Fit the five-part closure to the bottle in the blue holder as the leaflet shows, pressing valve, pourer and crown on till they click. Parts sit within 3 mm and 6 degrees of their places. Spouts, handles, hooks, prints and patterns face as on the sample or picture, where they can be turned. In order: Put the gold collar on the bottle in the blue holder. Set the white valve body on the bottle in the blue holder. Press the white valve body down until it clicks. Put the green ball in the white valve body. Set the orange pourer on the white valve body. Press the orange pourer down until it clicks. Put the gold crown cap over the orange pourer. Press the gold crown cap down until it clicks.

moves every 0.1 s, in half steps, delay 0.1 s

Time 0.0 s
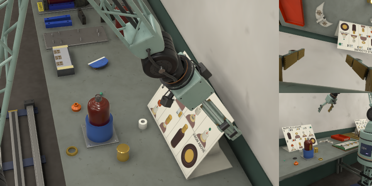C541 R564722488558578524463499593176e450562437

hold
B496500506
B485500521
B472500540
B463501552
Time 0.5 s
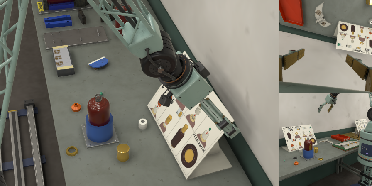C541 R562722491557578525460500591176e450562436

B461502555
B467503546
B480503528
hold
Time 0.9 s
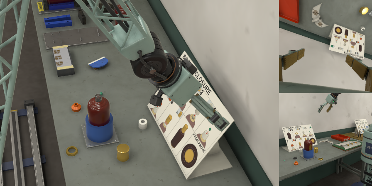C541 R553722496553578533447500585176e450562427

hold
hold
hold
hold
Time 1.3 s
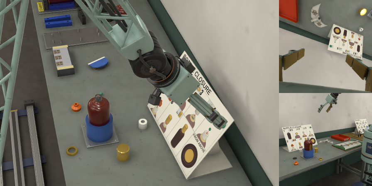C541 R552722497553578534447499585176e450562426

hold
hold
R496502504499496499460
R490504509494490497460
R481508517489482494460
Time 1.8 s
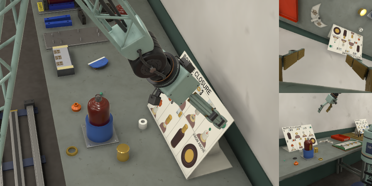C541 R552722498552578534445500584176e450562426

R473512524486474491460
R462518535481464488460
R451520542477456486460
R444522545475452485460
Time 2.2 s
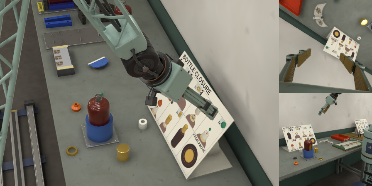C541 R545725503551578536429515569125e450563428

R441524545477450486460
R441524545477450486465
R440524547477448486500
R437526544478448485500
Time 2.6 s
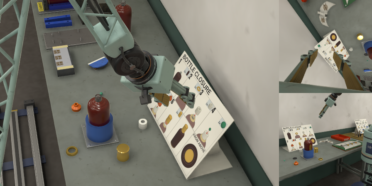C541 R534730512547579538413534537068e449564434

R436528542478448485500
R433528542479450486500
R433528542479450486500
R433530539479448486500
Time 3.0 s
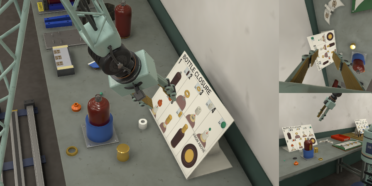C541 R521736520543581541412547498068e448565440

R432532538479448486500
R430534536481448485500
R429536535481448485500
R428536533481446485500
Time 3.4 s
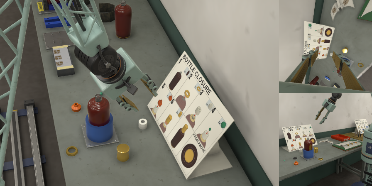C541 R507743527537582543426554460068e447567447

R428538531482446486500
R428540528482448486500
R428542528482448486500
R427546526482446486500
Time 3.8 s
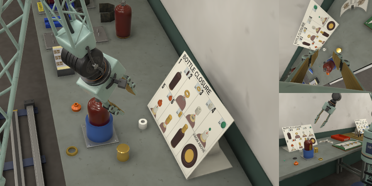C541 R492751533531584544454554430068e445570457

R427548523482446486500
R430550521484448488500
R430552521484446488500
R433554518484446488500
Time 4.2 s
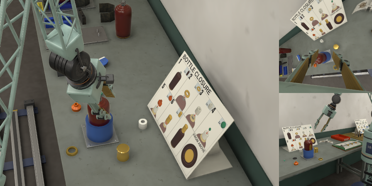C541 R477762538525587543490546412068e443575468

R434556517484446488500
R434560514485446487500
R440564514485446487500
R441566513485446487500
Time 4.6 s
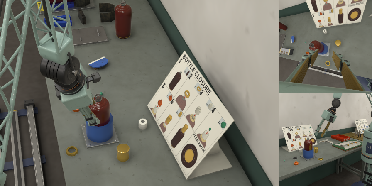C541 R464774541519589541530534411068e441581482

R444568510486446488500
R449572509486446488500
R454574509486446488500
R459576508486446488500
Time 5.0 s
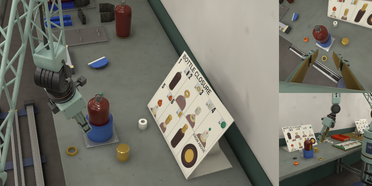C541 R453788543513592537565520426068e439592497

R463578507486446488500
R469582507489446488500
R474580507489446488500
R481570503492454491500
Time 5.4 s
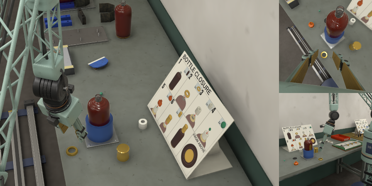C541 R446805545509594533589507456068e437605513

R487556504493464493500
R496538501497478494500
R497524503499486499500
R497510500500492500500
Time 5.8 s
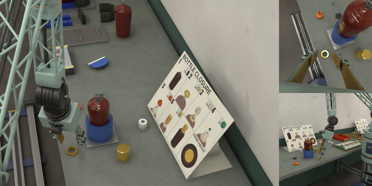C541 R443816546507595530597500478068e438617523

R500504500
hold
hold
hold
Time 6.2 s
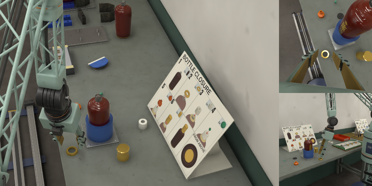C541 R443817546506595530598500480068e439618524

hold
R501508504
R502514509
R502514509
hold
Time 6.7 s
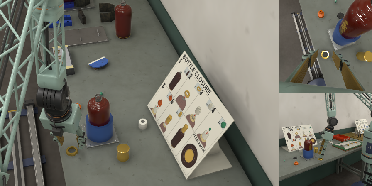C541 R443818547506595530598500480068e439620525

R500500500
hold
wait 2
R500510500
R500522500
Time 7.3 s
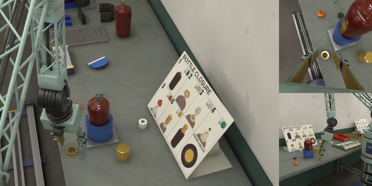C541 R444819547506595530598500480068e439620526

R500530500
R500530500
R500520500
R500510500
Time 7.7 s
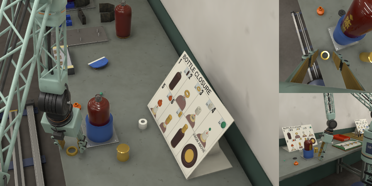C541 R443824547506595530598500480068e440626529

R500502500
R500500500500500500469
hold
hold
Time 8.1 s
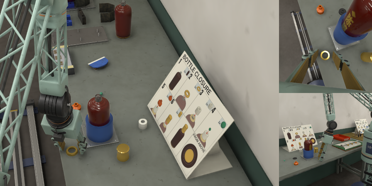C541 R444825547506595530598500480068e440627530

hold
hold
hold
hold
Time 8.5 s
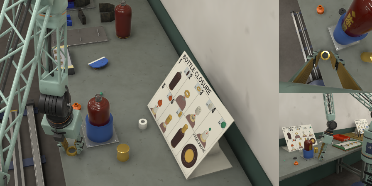C541 R444825547506595530598500480042e440627530

R500500500500500500493
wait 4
R500490500500500500504
R500476500
R500452500497500500500
R501432501
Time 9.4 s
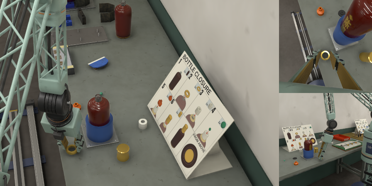C541 R444822547506595530598500480042e440625529

R503414503496502501500
R504406504496502501500
R507404507
R509402510496500501500
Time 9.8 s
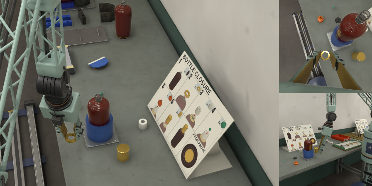C541 R444804548506596528598500479042e437608516

R513404515496502501500
R517406522494502500500
R524410529496504501500
R532416536496504501500
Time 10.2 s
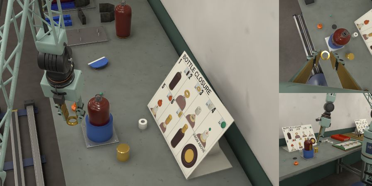C541 R447784551506597525598500478042e435592498

R545426543497506500500
R554436554497506500500
R562452560497508500500
R568466563499508501500
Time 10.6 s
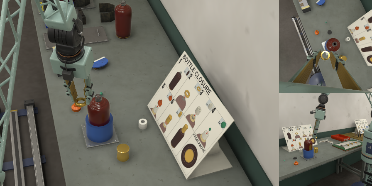C541 R456769561506597522597500474042e436584487

R564490558500508500500
R556510549500506497500
R537524531500504497500
R516526512
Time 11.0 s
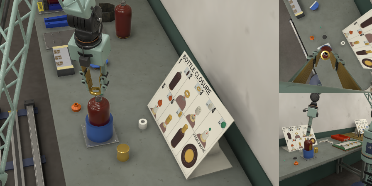C541 R468768572505598519595501470042e442587490

R504520502
hold
R500504500
hold
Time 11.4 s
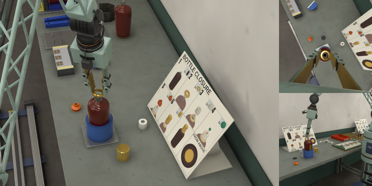C541 R469771572506598520595500469042e444590494

hold
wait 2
R500502500
R499506499
R499510499
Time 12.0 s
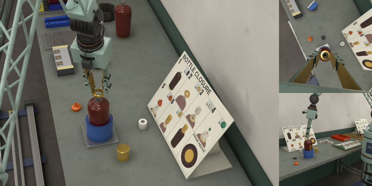C541 R469771572506598520595500469042e444590494

R499512499
R500508497501500499500
R499504496504500499500
R497502494509500498500
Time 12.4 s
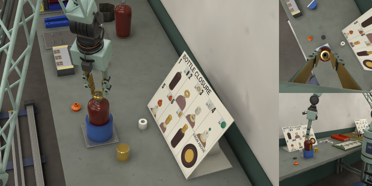C541 R469774572507598520595500469042e444591495

R497506494514500495500
R499508496516500494500
R500510497510500496500
R499512499
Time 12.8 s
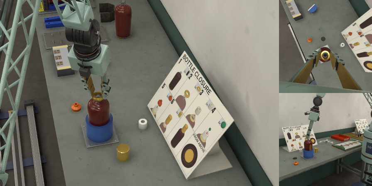C541 R469775571510595528595500469042e444590494

R500512500
R500512500
R501510501
R501512501
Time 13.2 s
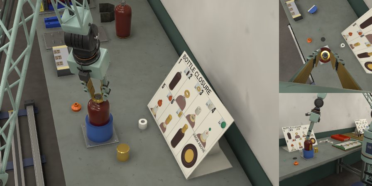C541 R469777571510595529595500469042e444591495

R500512500
R500508500
R500504500500500500515
R500502500
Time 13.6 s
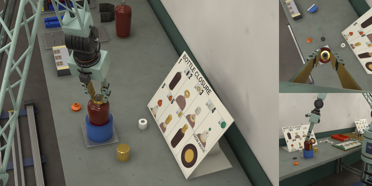C541 R469779571510595529595500469042e445593497

hold
hold
hold
hold
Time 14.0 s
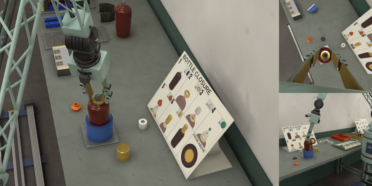C541 R469779571510595529595500469058e445593497

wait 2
R501490501
R507480507
R523472522501504501500
R541476539503506500500
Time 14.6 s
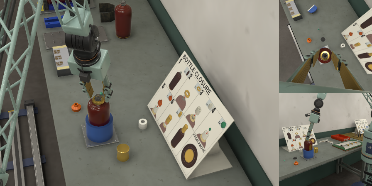C541 R469777572510595530595500469058e444592496

R559496547501506499500
R570518547501506499500
R577540540501508499500
R578550529504510499500
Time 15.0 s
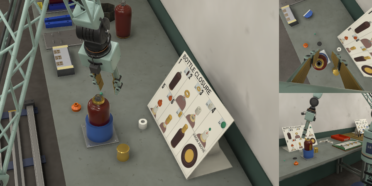C541 R480776580511595529594500465058e450595498

R571558519504508499500
R570564512503508497500
R566570505503508497500
R562570500504508496500
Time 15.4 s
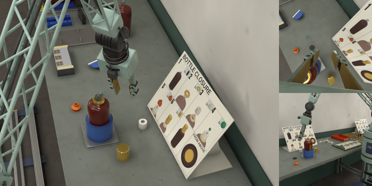C541 R495788585512595529592501460058e460606506

R561576496504508496500
R556578490503508497500
R546574488503506497500
R540566488503504497500
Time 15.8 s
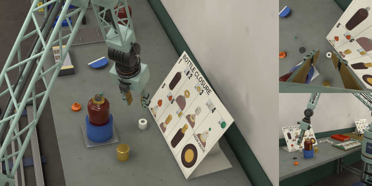C541 R507803585515594529589500455058e470618513

R527550491503504497500
R516534494
R504516496
hold
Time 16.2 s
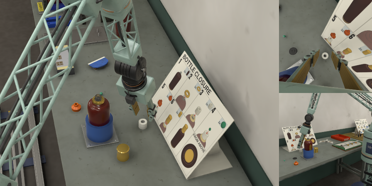C541 R513814584516594530588500452058e476626516

hold
hold
hold
hold
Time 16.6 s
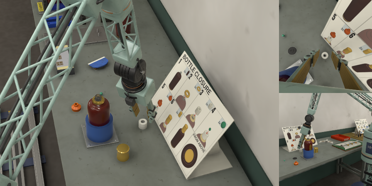C541 R513815583517594531588500452058e477627517

R500514500
R501528501
R501538501
R500534500
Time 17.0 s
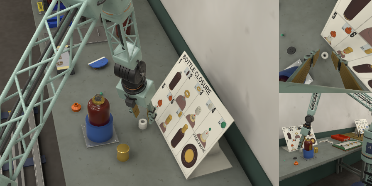C541 R513817583517594530588500452058e477629518

R499524499
R500514500
hold
hold
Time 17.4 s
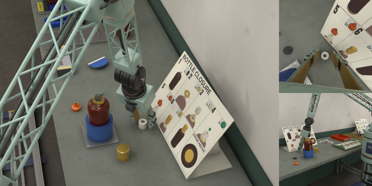C541 R513823583517594530588500452058e478633520

R499500499500500500467
hold
R500500500
hold
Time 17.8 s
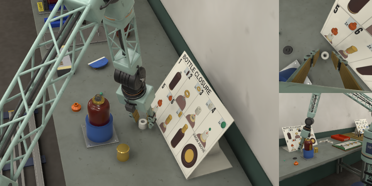C541 R513823583517594530588500452052e478633520

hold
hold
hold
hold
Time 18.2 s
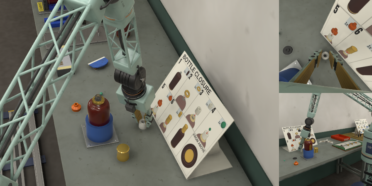C541 R513823583517594530588500452033e479633521

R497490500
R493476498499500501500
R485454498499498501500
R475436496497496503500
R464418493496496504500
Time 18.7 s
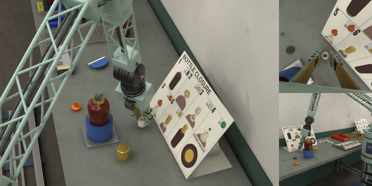C541 R511818583517594530588500453033e477629519

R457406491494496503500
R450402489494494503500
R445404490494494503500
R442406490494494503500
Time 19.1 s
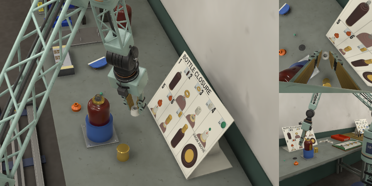C541 R503800581514595529590500456033e468614510

R443406487494492503500
R438408486496492504500
R434410484496492504500
R430416483494492503500
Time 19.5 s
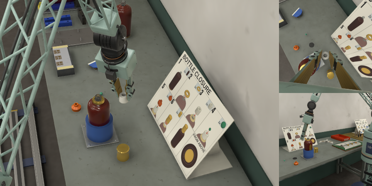C541 R491781579512595527592500460033e457599500

R427424482494490503500
R426446481494490503500
R430472480496490504500
R451504485
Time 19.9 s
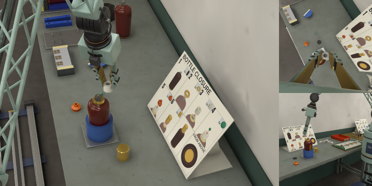C541 R476765575510596526594499466033e445587489

R473524492496496504500
R490528498
R497518500
R499506499
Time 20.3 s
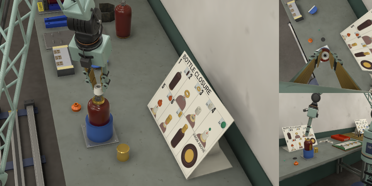C541 R469768573508597524595500469033e443588490

R500504500
R500502500
hold
hold
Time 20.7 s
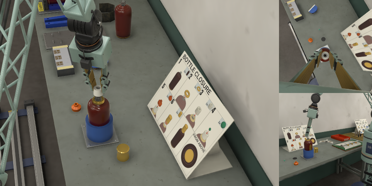C541 R469769573508597524595500469033e443588491

R500502500
R500508500
R500512500
R500512500501500499500
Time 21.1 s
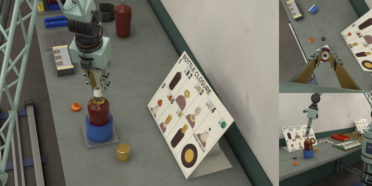C541 R469770573508597524595500469033e443588491

R499508499
R497504494504500499500
R498504491509500498500
R499506493514500495500
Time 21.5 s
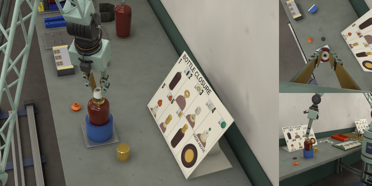C541 R469771572508596526595500469033e443589492

R499508496516500494500
R497510497510500496500
R499510499
R500508503
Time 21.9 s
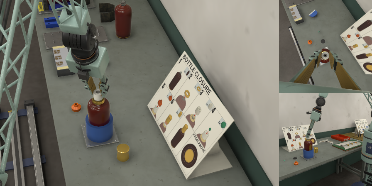C541 R469773571511593534595500469033e443588492

R501506501
hold
R500502500500500500500
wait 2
R500502500500500500511
hold
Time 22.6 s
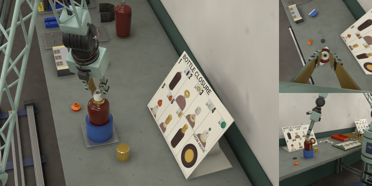C541 R469774571511594533595500469033e443589492

hold
hold
R500498503
R500490503
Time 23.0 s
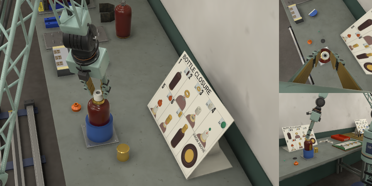C541 R469774571511594533595500469044e443589493

R501482504
R501476504
R501478504
R501486504
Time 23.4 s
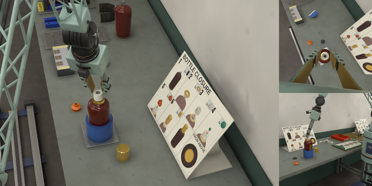C541 R469771572511594533595500469044e443588491

R501492501
hold
hold
hold
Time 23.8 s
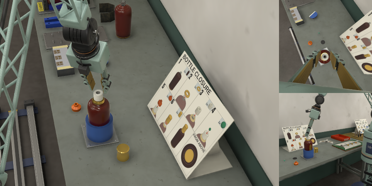C541 R469769572511594533595500469044e442587489

R500500500500500500477
hold
R500500500
hold
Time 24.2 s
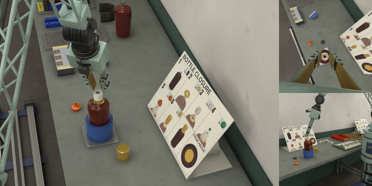C541 R469769572511594533595500469027e442587489

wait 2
R500502500
R500508500
R500512500
R500516500
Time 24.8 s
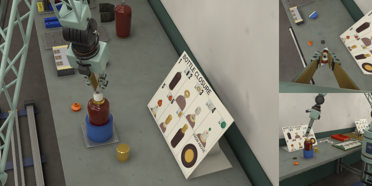C541 R469769572511594533595500469021e442587490

R500520500
R500526500
R500534500
R500540500
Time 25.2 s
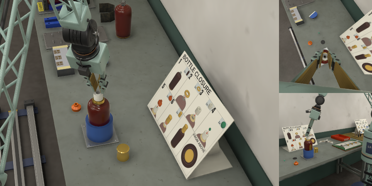C541 R469770572511593534595500469021e443587490

R500544500
hold
hold
R500512503
R500488508
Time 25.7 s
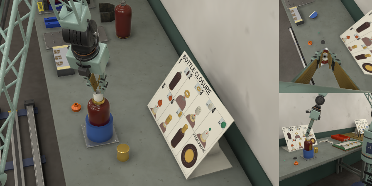C541 R469770572511593534595500469021e443588491

R497488532500498500500
R495500556
R496530576500496500500
R495548580501496499513
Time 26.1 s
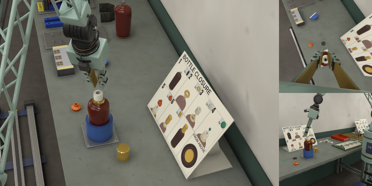C541 R469769578511594533595500470021e442589492

R495556580503496500500
R495558578503496500500
R498560578504496499500
R495562578506496500500
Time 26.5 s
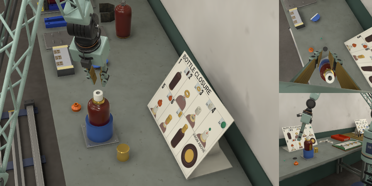C541 R468780594510594532596500472034e443600506

R495564578506496500500
R498562575
R495564575504496499500
R497566573
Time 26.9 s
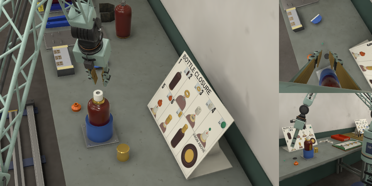C541 R467793610508594533597500475034e444614520

R499570571
R497568568507498499500
R496568558
R499562544
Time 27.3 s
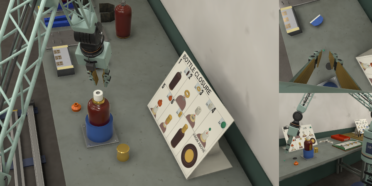C541 R467807625508594533597500476034e444630532

R500546527504498499500
R499530514
R501516504
hold
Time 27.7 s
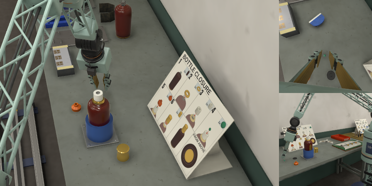C541 R467817631508593535597500478034e445640538

R500502500
hold
hold
hold
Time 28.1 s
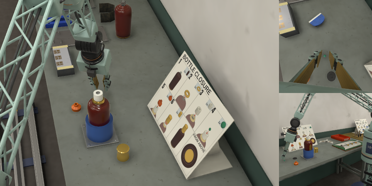C541 R466818631508593536597500478034e445641538

R500510500
R500524500
R500534500
R500532500
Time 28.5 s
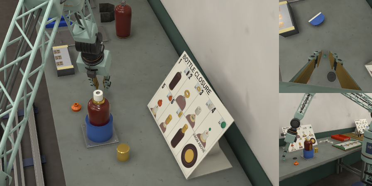C541 R466820631508593535597500478034e445643539

R500522500
R500512500
hold
R500502500500500500475
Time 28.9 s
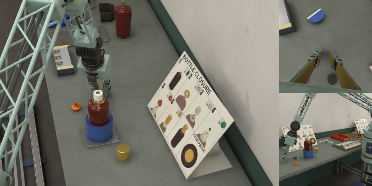C541 R466825632508593536597500478034e445646541

hold
hold
hold
hold
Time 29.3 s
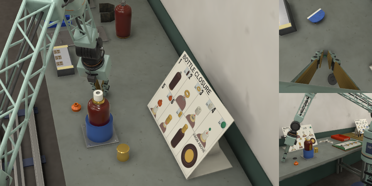C541 R466825632508593536597500478013e445646541

hold
R500500497500500500496
hold
R500500500
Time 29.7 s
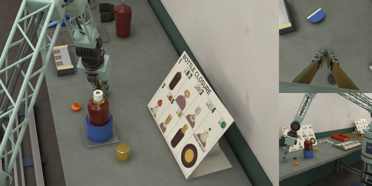C541 R466825631508593536597500478012e445646541

hold
hold
R500490500
R500476497
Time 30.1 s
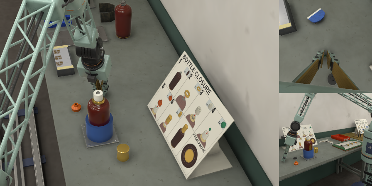C541 R466825632508593536597500478012e445646541

R499452493
R499432487
R497418476
R496410463
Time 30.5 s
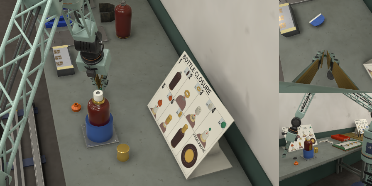C541 R466815630509593536597500478012e445639537

R495412453499502501500
R496416445
R499422439
R499424433497502500500
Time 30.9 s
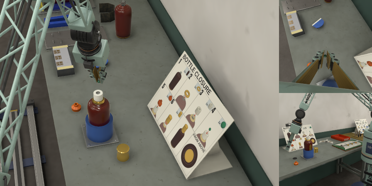C541 R465797619509592537597500477012e443622526

R499428431
R499430428496502501500
R502432425496502501500
R504434424496504501500
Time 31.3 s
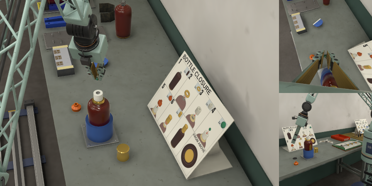C541 R465782605509592537597500475012e442606513

R507438421
R507440418496504501500
R510444416496504501500
R508450414497506500500
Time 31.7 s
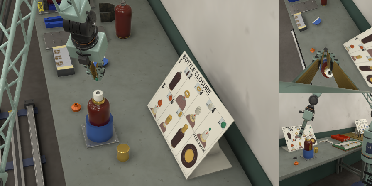C541 R467769588510592537596500473012e441593498

R511472420497506500500
R512494430
R511514455496504501500
R507522478
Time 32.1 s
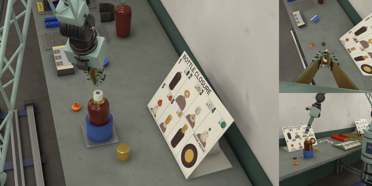C541 R468764573511592536595500470012e440584486

R503520494
R503510500
R500502500
hold
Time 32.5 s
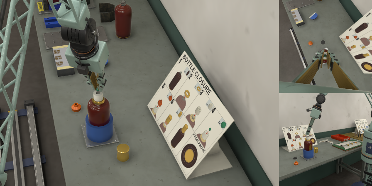C541 R469767571511593535595500469012e442585487

hold
hold
hold
hold
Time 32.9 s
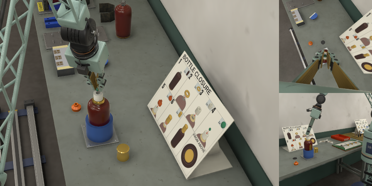C541 R469767571511593535595500469012e442585487

R500506500
R500512500
R501514501
R500510500
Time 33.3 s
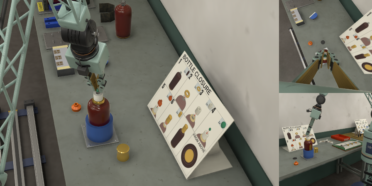C541 R469769571511593535595500469012e442586488

R500506500
R500504500500500500510
hold
hold
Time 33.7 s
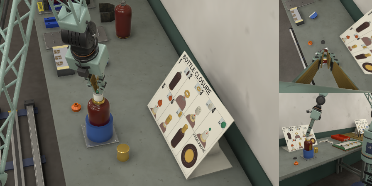C541 R469770571511593535595500469013e442587489

hold
hold
hold
hold
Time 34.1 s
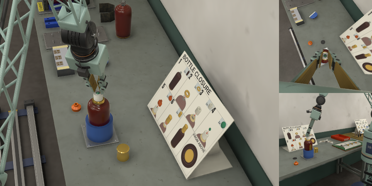C541 R469770571511593535595500469022e442587489

hold
hold
R500490503
R497482508500498500500
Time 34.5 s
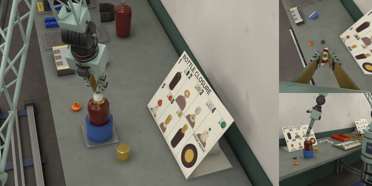C541 R469770571511593535595500469022e442587489

R489484529500496500500
R479500554500494500500
R470528571499492501500
R464548573500492500540
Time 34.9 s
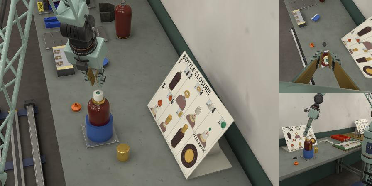C541 R466768579510593535596500472022e441587490

R463562572500492500500
R459566567501492499500
R456570562503492500500
R453576556503492500500
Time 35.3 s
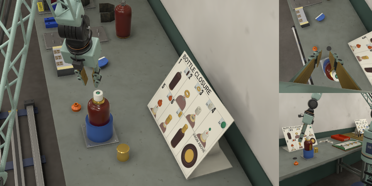C541 R459780593508594534597500477042e439598505

R454578550503492500500
R454580545503492500500
R451584539503494500500
R452584533503494500500
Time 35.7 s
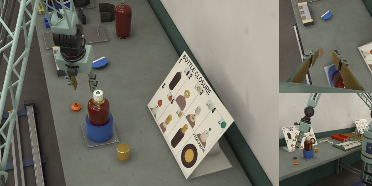C541 R450797603506594534598500482062e435611519

R456580523503494500500
R464570517501496499500
R477552507
R484534504500498500500
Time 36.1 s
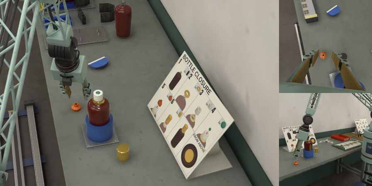C541 R443812608505594534599500486062e432624530

R492516500
hold
hold
R500500500
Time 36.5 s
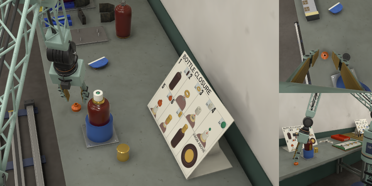C541 R441815608505594534599500487062e431628532

hold
hold
R500514500
R500530500
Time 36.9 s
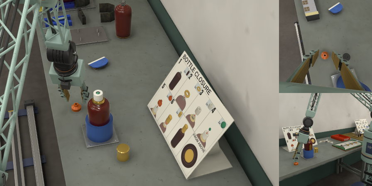C541 R441816608505594534599500487062e431628533

R500544500
R500542500
R500530500503500500500
R500514500
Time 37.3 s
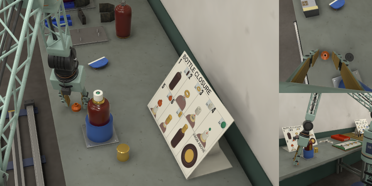C541 R441824608505594534599500487062e431634536

R500504500
hold
R500502500500500500471
hold
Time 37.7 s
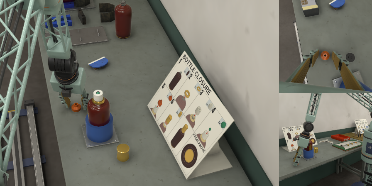C541 R441825608505594535599500487062e432635537

hold
hold
hold
hold
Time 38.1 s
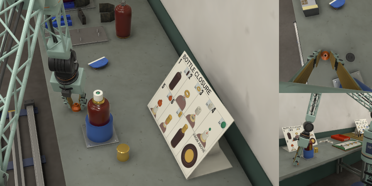C541 R441825608505594535599500487039e432635537

hold
R500498500500500500492
hold
R500500500
hold
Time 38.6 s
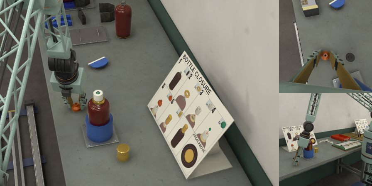C541 R441825608505594535599500487039e432635537

hold
hold
R500488500
R501474499497500500500
R504452496
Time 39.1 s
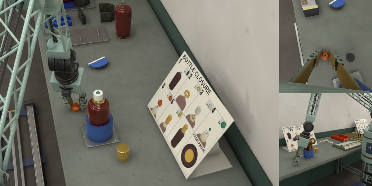C541 R441824608505593535599500487039e432635537

R507434493496502501500
R513416488
R519406483496502501500
R526406479496504501500
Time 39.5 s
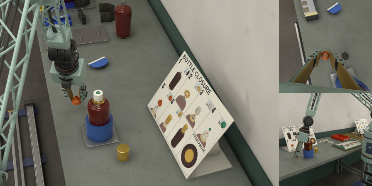C541 R443811607505594534599500486039e432624530

R530406473496504501500
R533410468496506501500
R537412464494506500500
R540416458494506500500
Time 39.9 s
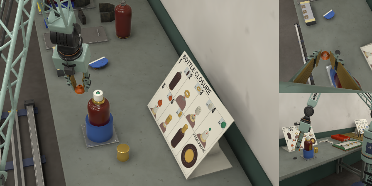C541 R448792601505595532598500483039e434609517

R542418454494508500500
R543422450496508501500
R542426445494508500500
R545432440494508500500
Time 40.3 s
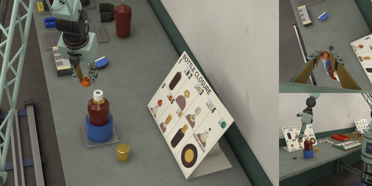C541 R457775592506595530597500478039e437596503

R546440434493510501500
R544462433493510501500
R538484438494508500500
R526512455494506500500
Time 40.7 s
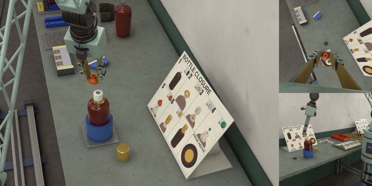C541 R466763579507596527596501472039e440586489

R514526474
R505528490
R503520497
R501508499
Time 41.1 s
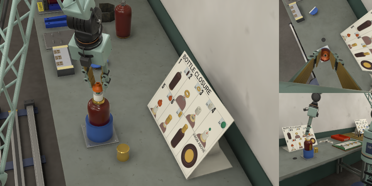C541 R469766572508597525595500469039e442586489

hold
hold
hold
hold
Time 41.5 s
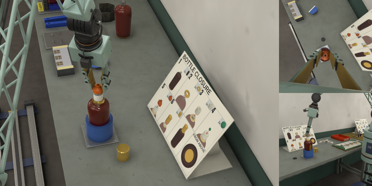C541 R469767572508597524595500469039e443587490

R500502500
R500506500
R500510500
R499510499
R499508499
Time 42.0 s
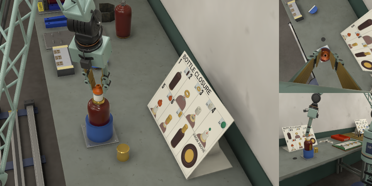C541 R469768572508597524595500469039e443588490

R497506497503500500500
R497504494506500497500
R498504491513500496500
R497506494517502495500
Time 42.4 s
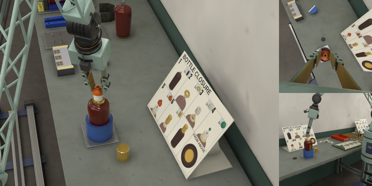C541 R469770572508596526595500469039e443588491

R500506497513500496500
R500506500
hold
hold
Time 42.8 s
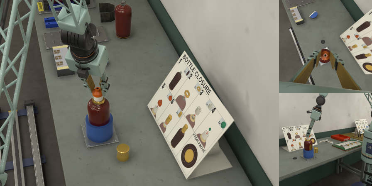C541 R469771571511593535595500469039e443587490

hold
hold
R500500500500500500511
hold
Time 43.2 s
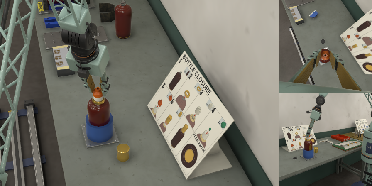C541 R469771571511593534595500469039e443587490

hold
hold
R500498500
R500490503
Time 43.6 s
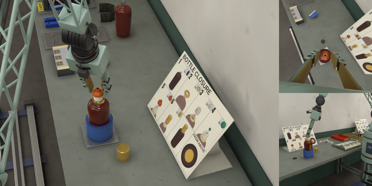C541 R469771571511593534595500469050e443587490

R501478504499500501500
R503470506
R504468507
R501480504
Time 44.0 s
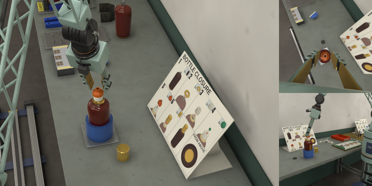C541 R469767572511594534595500469050e442586488

R500490503
hold
hold
R500498500500500500460
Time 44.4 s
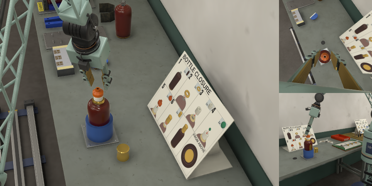C541 R469764573510594533595500469050e441584486

hold
hold
hold
hold
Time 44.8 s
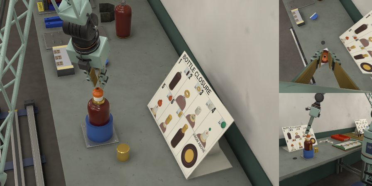C541 R469764573510594533595500469015e441584486

hold
R500502500
R500506500
R500510500
R500514500
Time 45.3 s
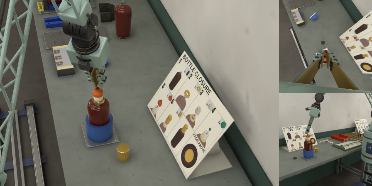C541 R469765573510594533595500469010e442584486

R500516500
R500522500
R500528500
R499534501
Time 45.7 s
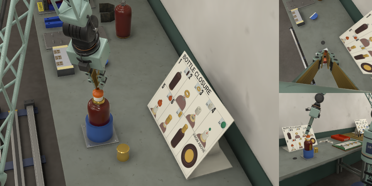C541 R469765573510594534595500469010e442585487

R499540501
hold
hold
R501510499
R509484495499502499500
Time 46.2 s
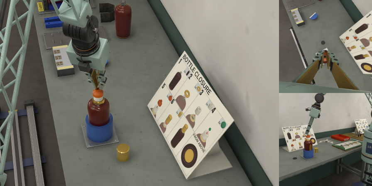C541 R469766573510594534595500469011e442585487

R526470481499506499500
R546468464500510500500
R562494446499512501500
R568520438499514501540
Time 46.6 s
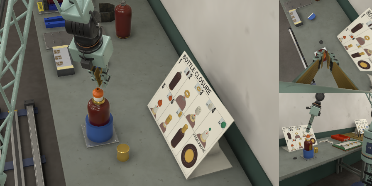C541 R474761569512594532594500466010e443582482

R564540434500514500540
R557556435499512499540
R547570438497510500540
R540580442497510500540
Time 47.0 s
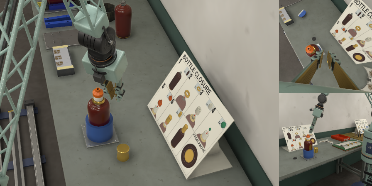C541 R487768556514594531590501457026e451584481

R534588448499508501528
R525594453499506501500
R514598465
R507598475497504497500
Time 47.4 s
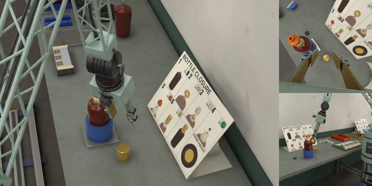C541 R493786546515594530588501452068e463593490

R504588483
R501576489497502500500
R499556493
R497536497
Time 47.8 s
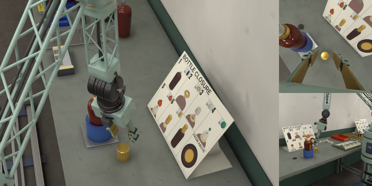C541 R494804542516595528587500451068e471607502

R497516500
R500506500
hold
hold
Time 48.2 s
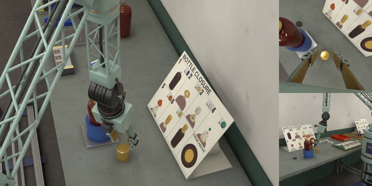C541 R493809542515595528587500451068e473612505

R500516500
R500532500
R501544501
R500542500
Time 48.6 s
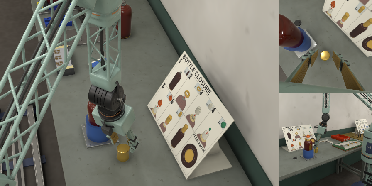C541 R493813542515595528587500451068e474614507

R500530500
R500516500
R500504500
hold
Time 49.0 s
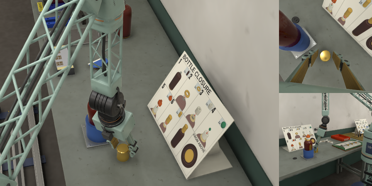C541 R493819542515595528587500451068e477621512

R500502500500500500467
hold
hold
hold
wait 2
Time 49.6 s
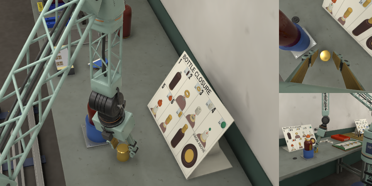C541 R493819542516595528587500451068e477621512

hold
hold
hold
hold
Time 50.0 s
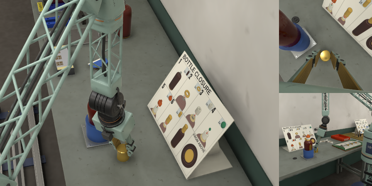C541 R493819542516595528587500451046e477621512

hold
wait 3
R500488500
R500474500
R499452501497500500500
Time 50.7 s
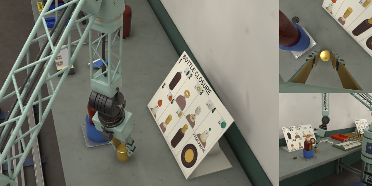C541 R493818542516595528587500451046e477620511

R499432501496500501500
R496412504494498503500
R495400507
R494398511497498503500
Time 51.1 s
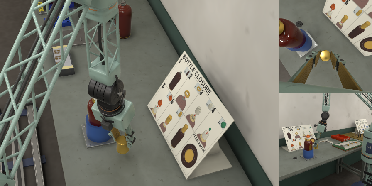C541 R493805542515595526587500451046e471608503

R491396517497498503500
R488398522497496503500
R483400526497496503500
R478406536497494503500
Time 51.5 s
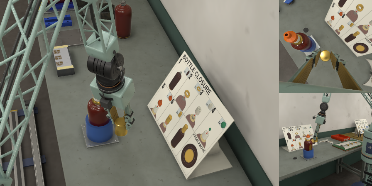C541 R491783545513596525588500453046e461591488

R470410544497492503500
R463418555497490500500
R457428563499488501500
R449442571499488501500
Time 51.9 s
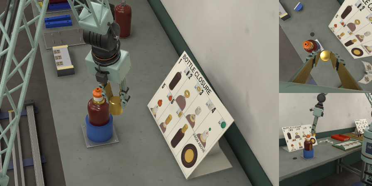C541 R486764553511597523590500457046e450582478

R444456575498486504500
R442476569500486503500
R449496560500488503500
R461516541500492503500
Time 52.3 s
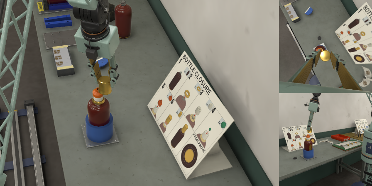C541 R475755567509597521594499465046e442581480

R476528522
R494526508
R499518501
hold
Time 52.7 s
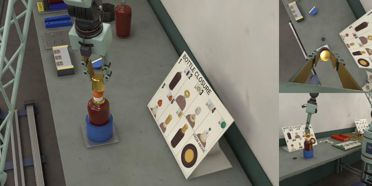C541 R470759573507598520595500469046e441584486

R500504500
hold
hold
hold
R500504500
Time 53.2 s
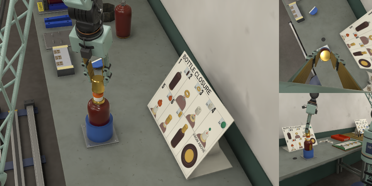C541 R470760573507598521595500469046e441584486

R500508500499500501500
R500510500
R500508500
R499506499
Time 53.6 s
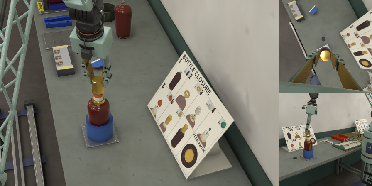C541 R469761573506598520595500469046e442585487

R497506494501500499500
R498504491503500497500
R498502491510500496500
R498502491513500496500
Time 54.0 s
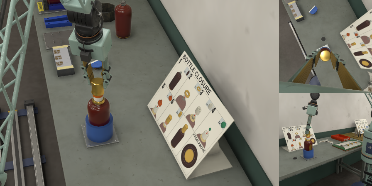C541 R469762572507597522595500469046e442585487

R499504493513500496500
R500506497
R500510500501500499500
R500512503
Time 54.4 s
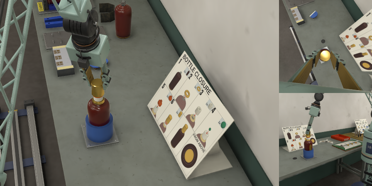C541 R469763571510595530595500469046e441584485

R499512501
R500510500
R500510500
R500512500
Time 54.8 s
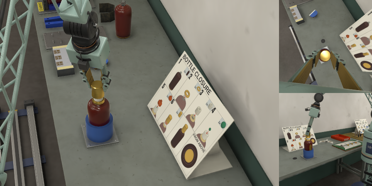C541 R469766571510595530595500469046e441585487

R500512500
R500512500
R500512500
R500514500
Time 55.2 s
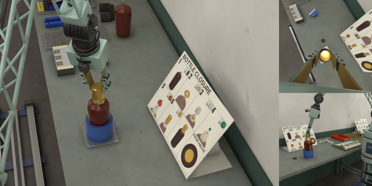C541 R469768572510595530595500469046e442586489

R500510500
hold
hold
hold
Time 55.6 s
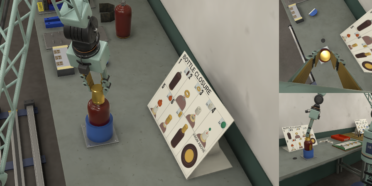C541 R469770571510595530595500469046e442587490

hold
R500500500500500500511
hold
hold
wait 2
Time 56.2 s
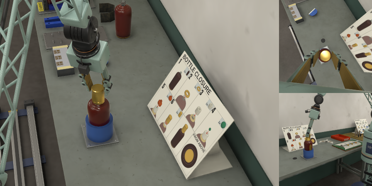C541 R469770571510595530595500469057e442587490

hold
R501494501
R501484501
R501474504
R501468504
R501472504
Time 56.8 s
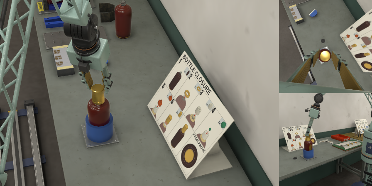C541 R469767572510595530595500469057e442586488

R501482501
R501492501
hold
R501500501501500499471
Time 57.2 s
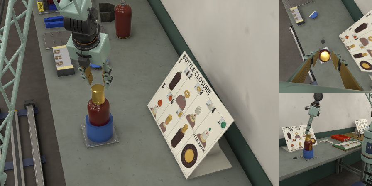C541 R469763572510595530595500469057e441584485

hold
hold
hold
hold
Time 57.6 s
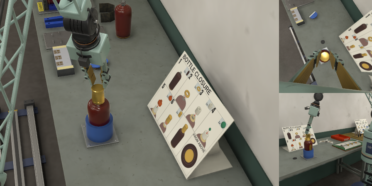C541 R470763573510595530595500469031e441584485

hold
hold
R499506499
R499512499
R500516500
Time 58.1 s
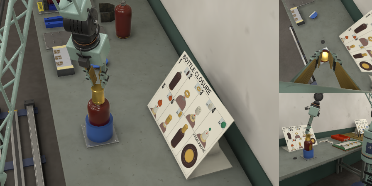C541 R469763572510595530595500469028e441584486

R500518500
R500524500
R500530500
R500538500
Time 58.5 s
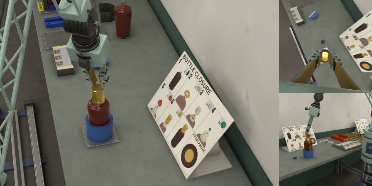C541 R469764572510595531595500469028e441584486

R500542500499500501500
R500542500
hold
hold
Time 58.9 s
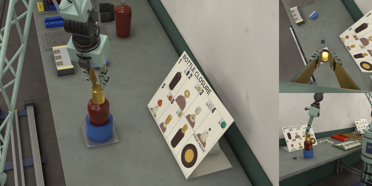C541 R469764572510595530595500469028e441585487

R500510500
R500480500500500500540
R497452494500500500540
R495428483501500499540
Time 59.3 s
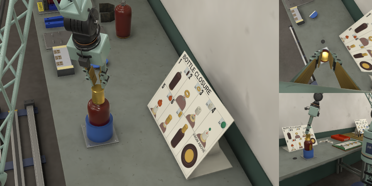C541 R469762572510595530595500469028e441584485

R491422473500500500540
R489422464500500500532
R485428457
R485442454
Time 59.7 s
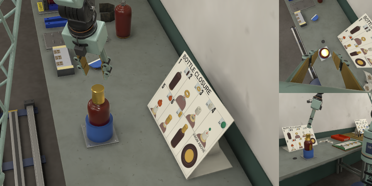C541 R467746566510595531595500469070e436575472

R489464467
R493480477
hold
R500498497
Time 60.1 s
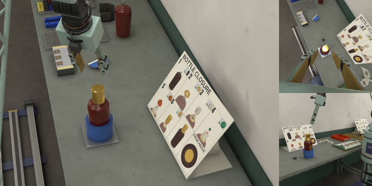C541 R465739560510595531595500469070e433569460

hold
hold
hold
hold
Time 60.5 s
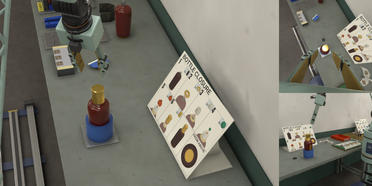C541 R465738560510595530595500469070e433569460

hold
hold
hold
hold
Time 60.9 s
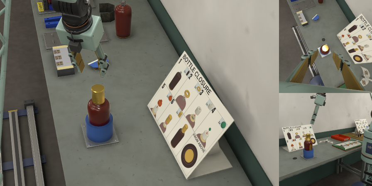C541 R465738560510595530595500469070e433569460

hold
hold
hold
hold
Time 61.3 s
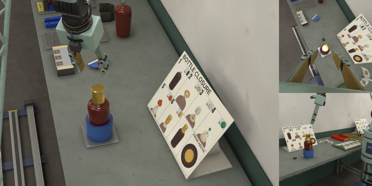C541 R465738560510595530595500469070e433569460

done
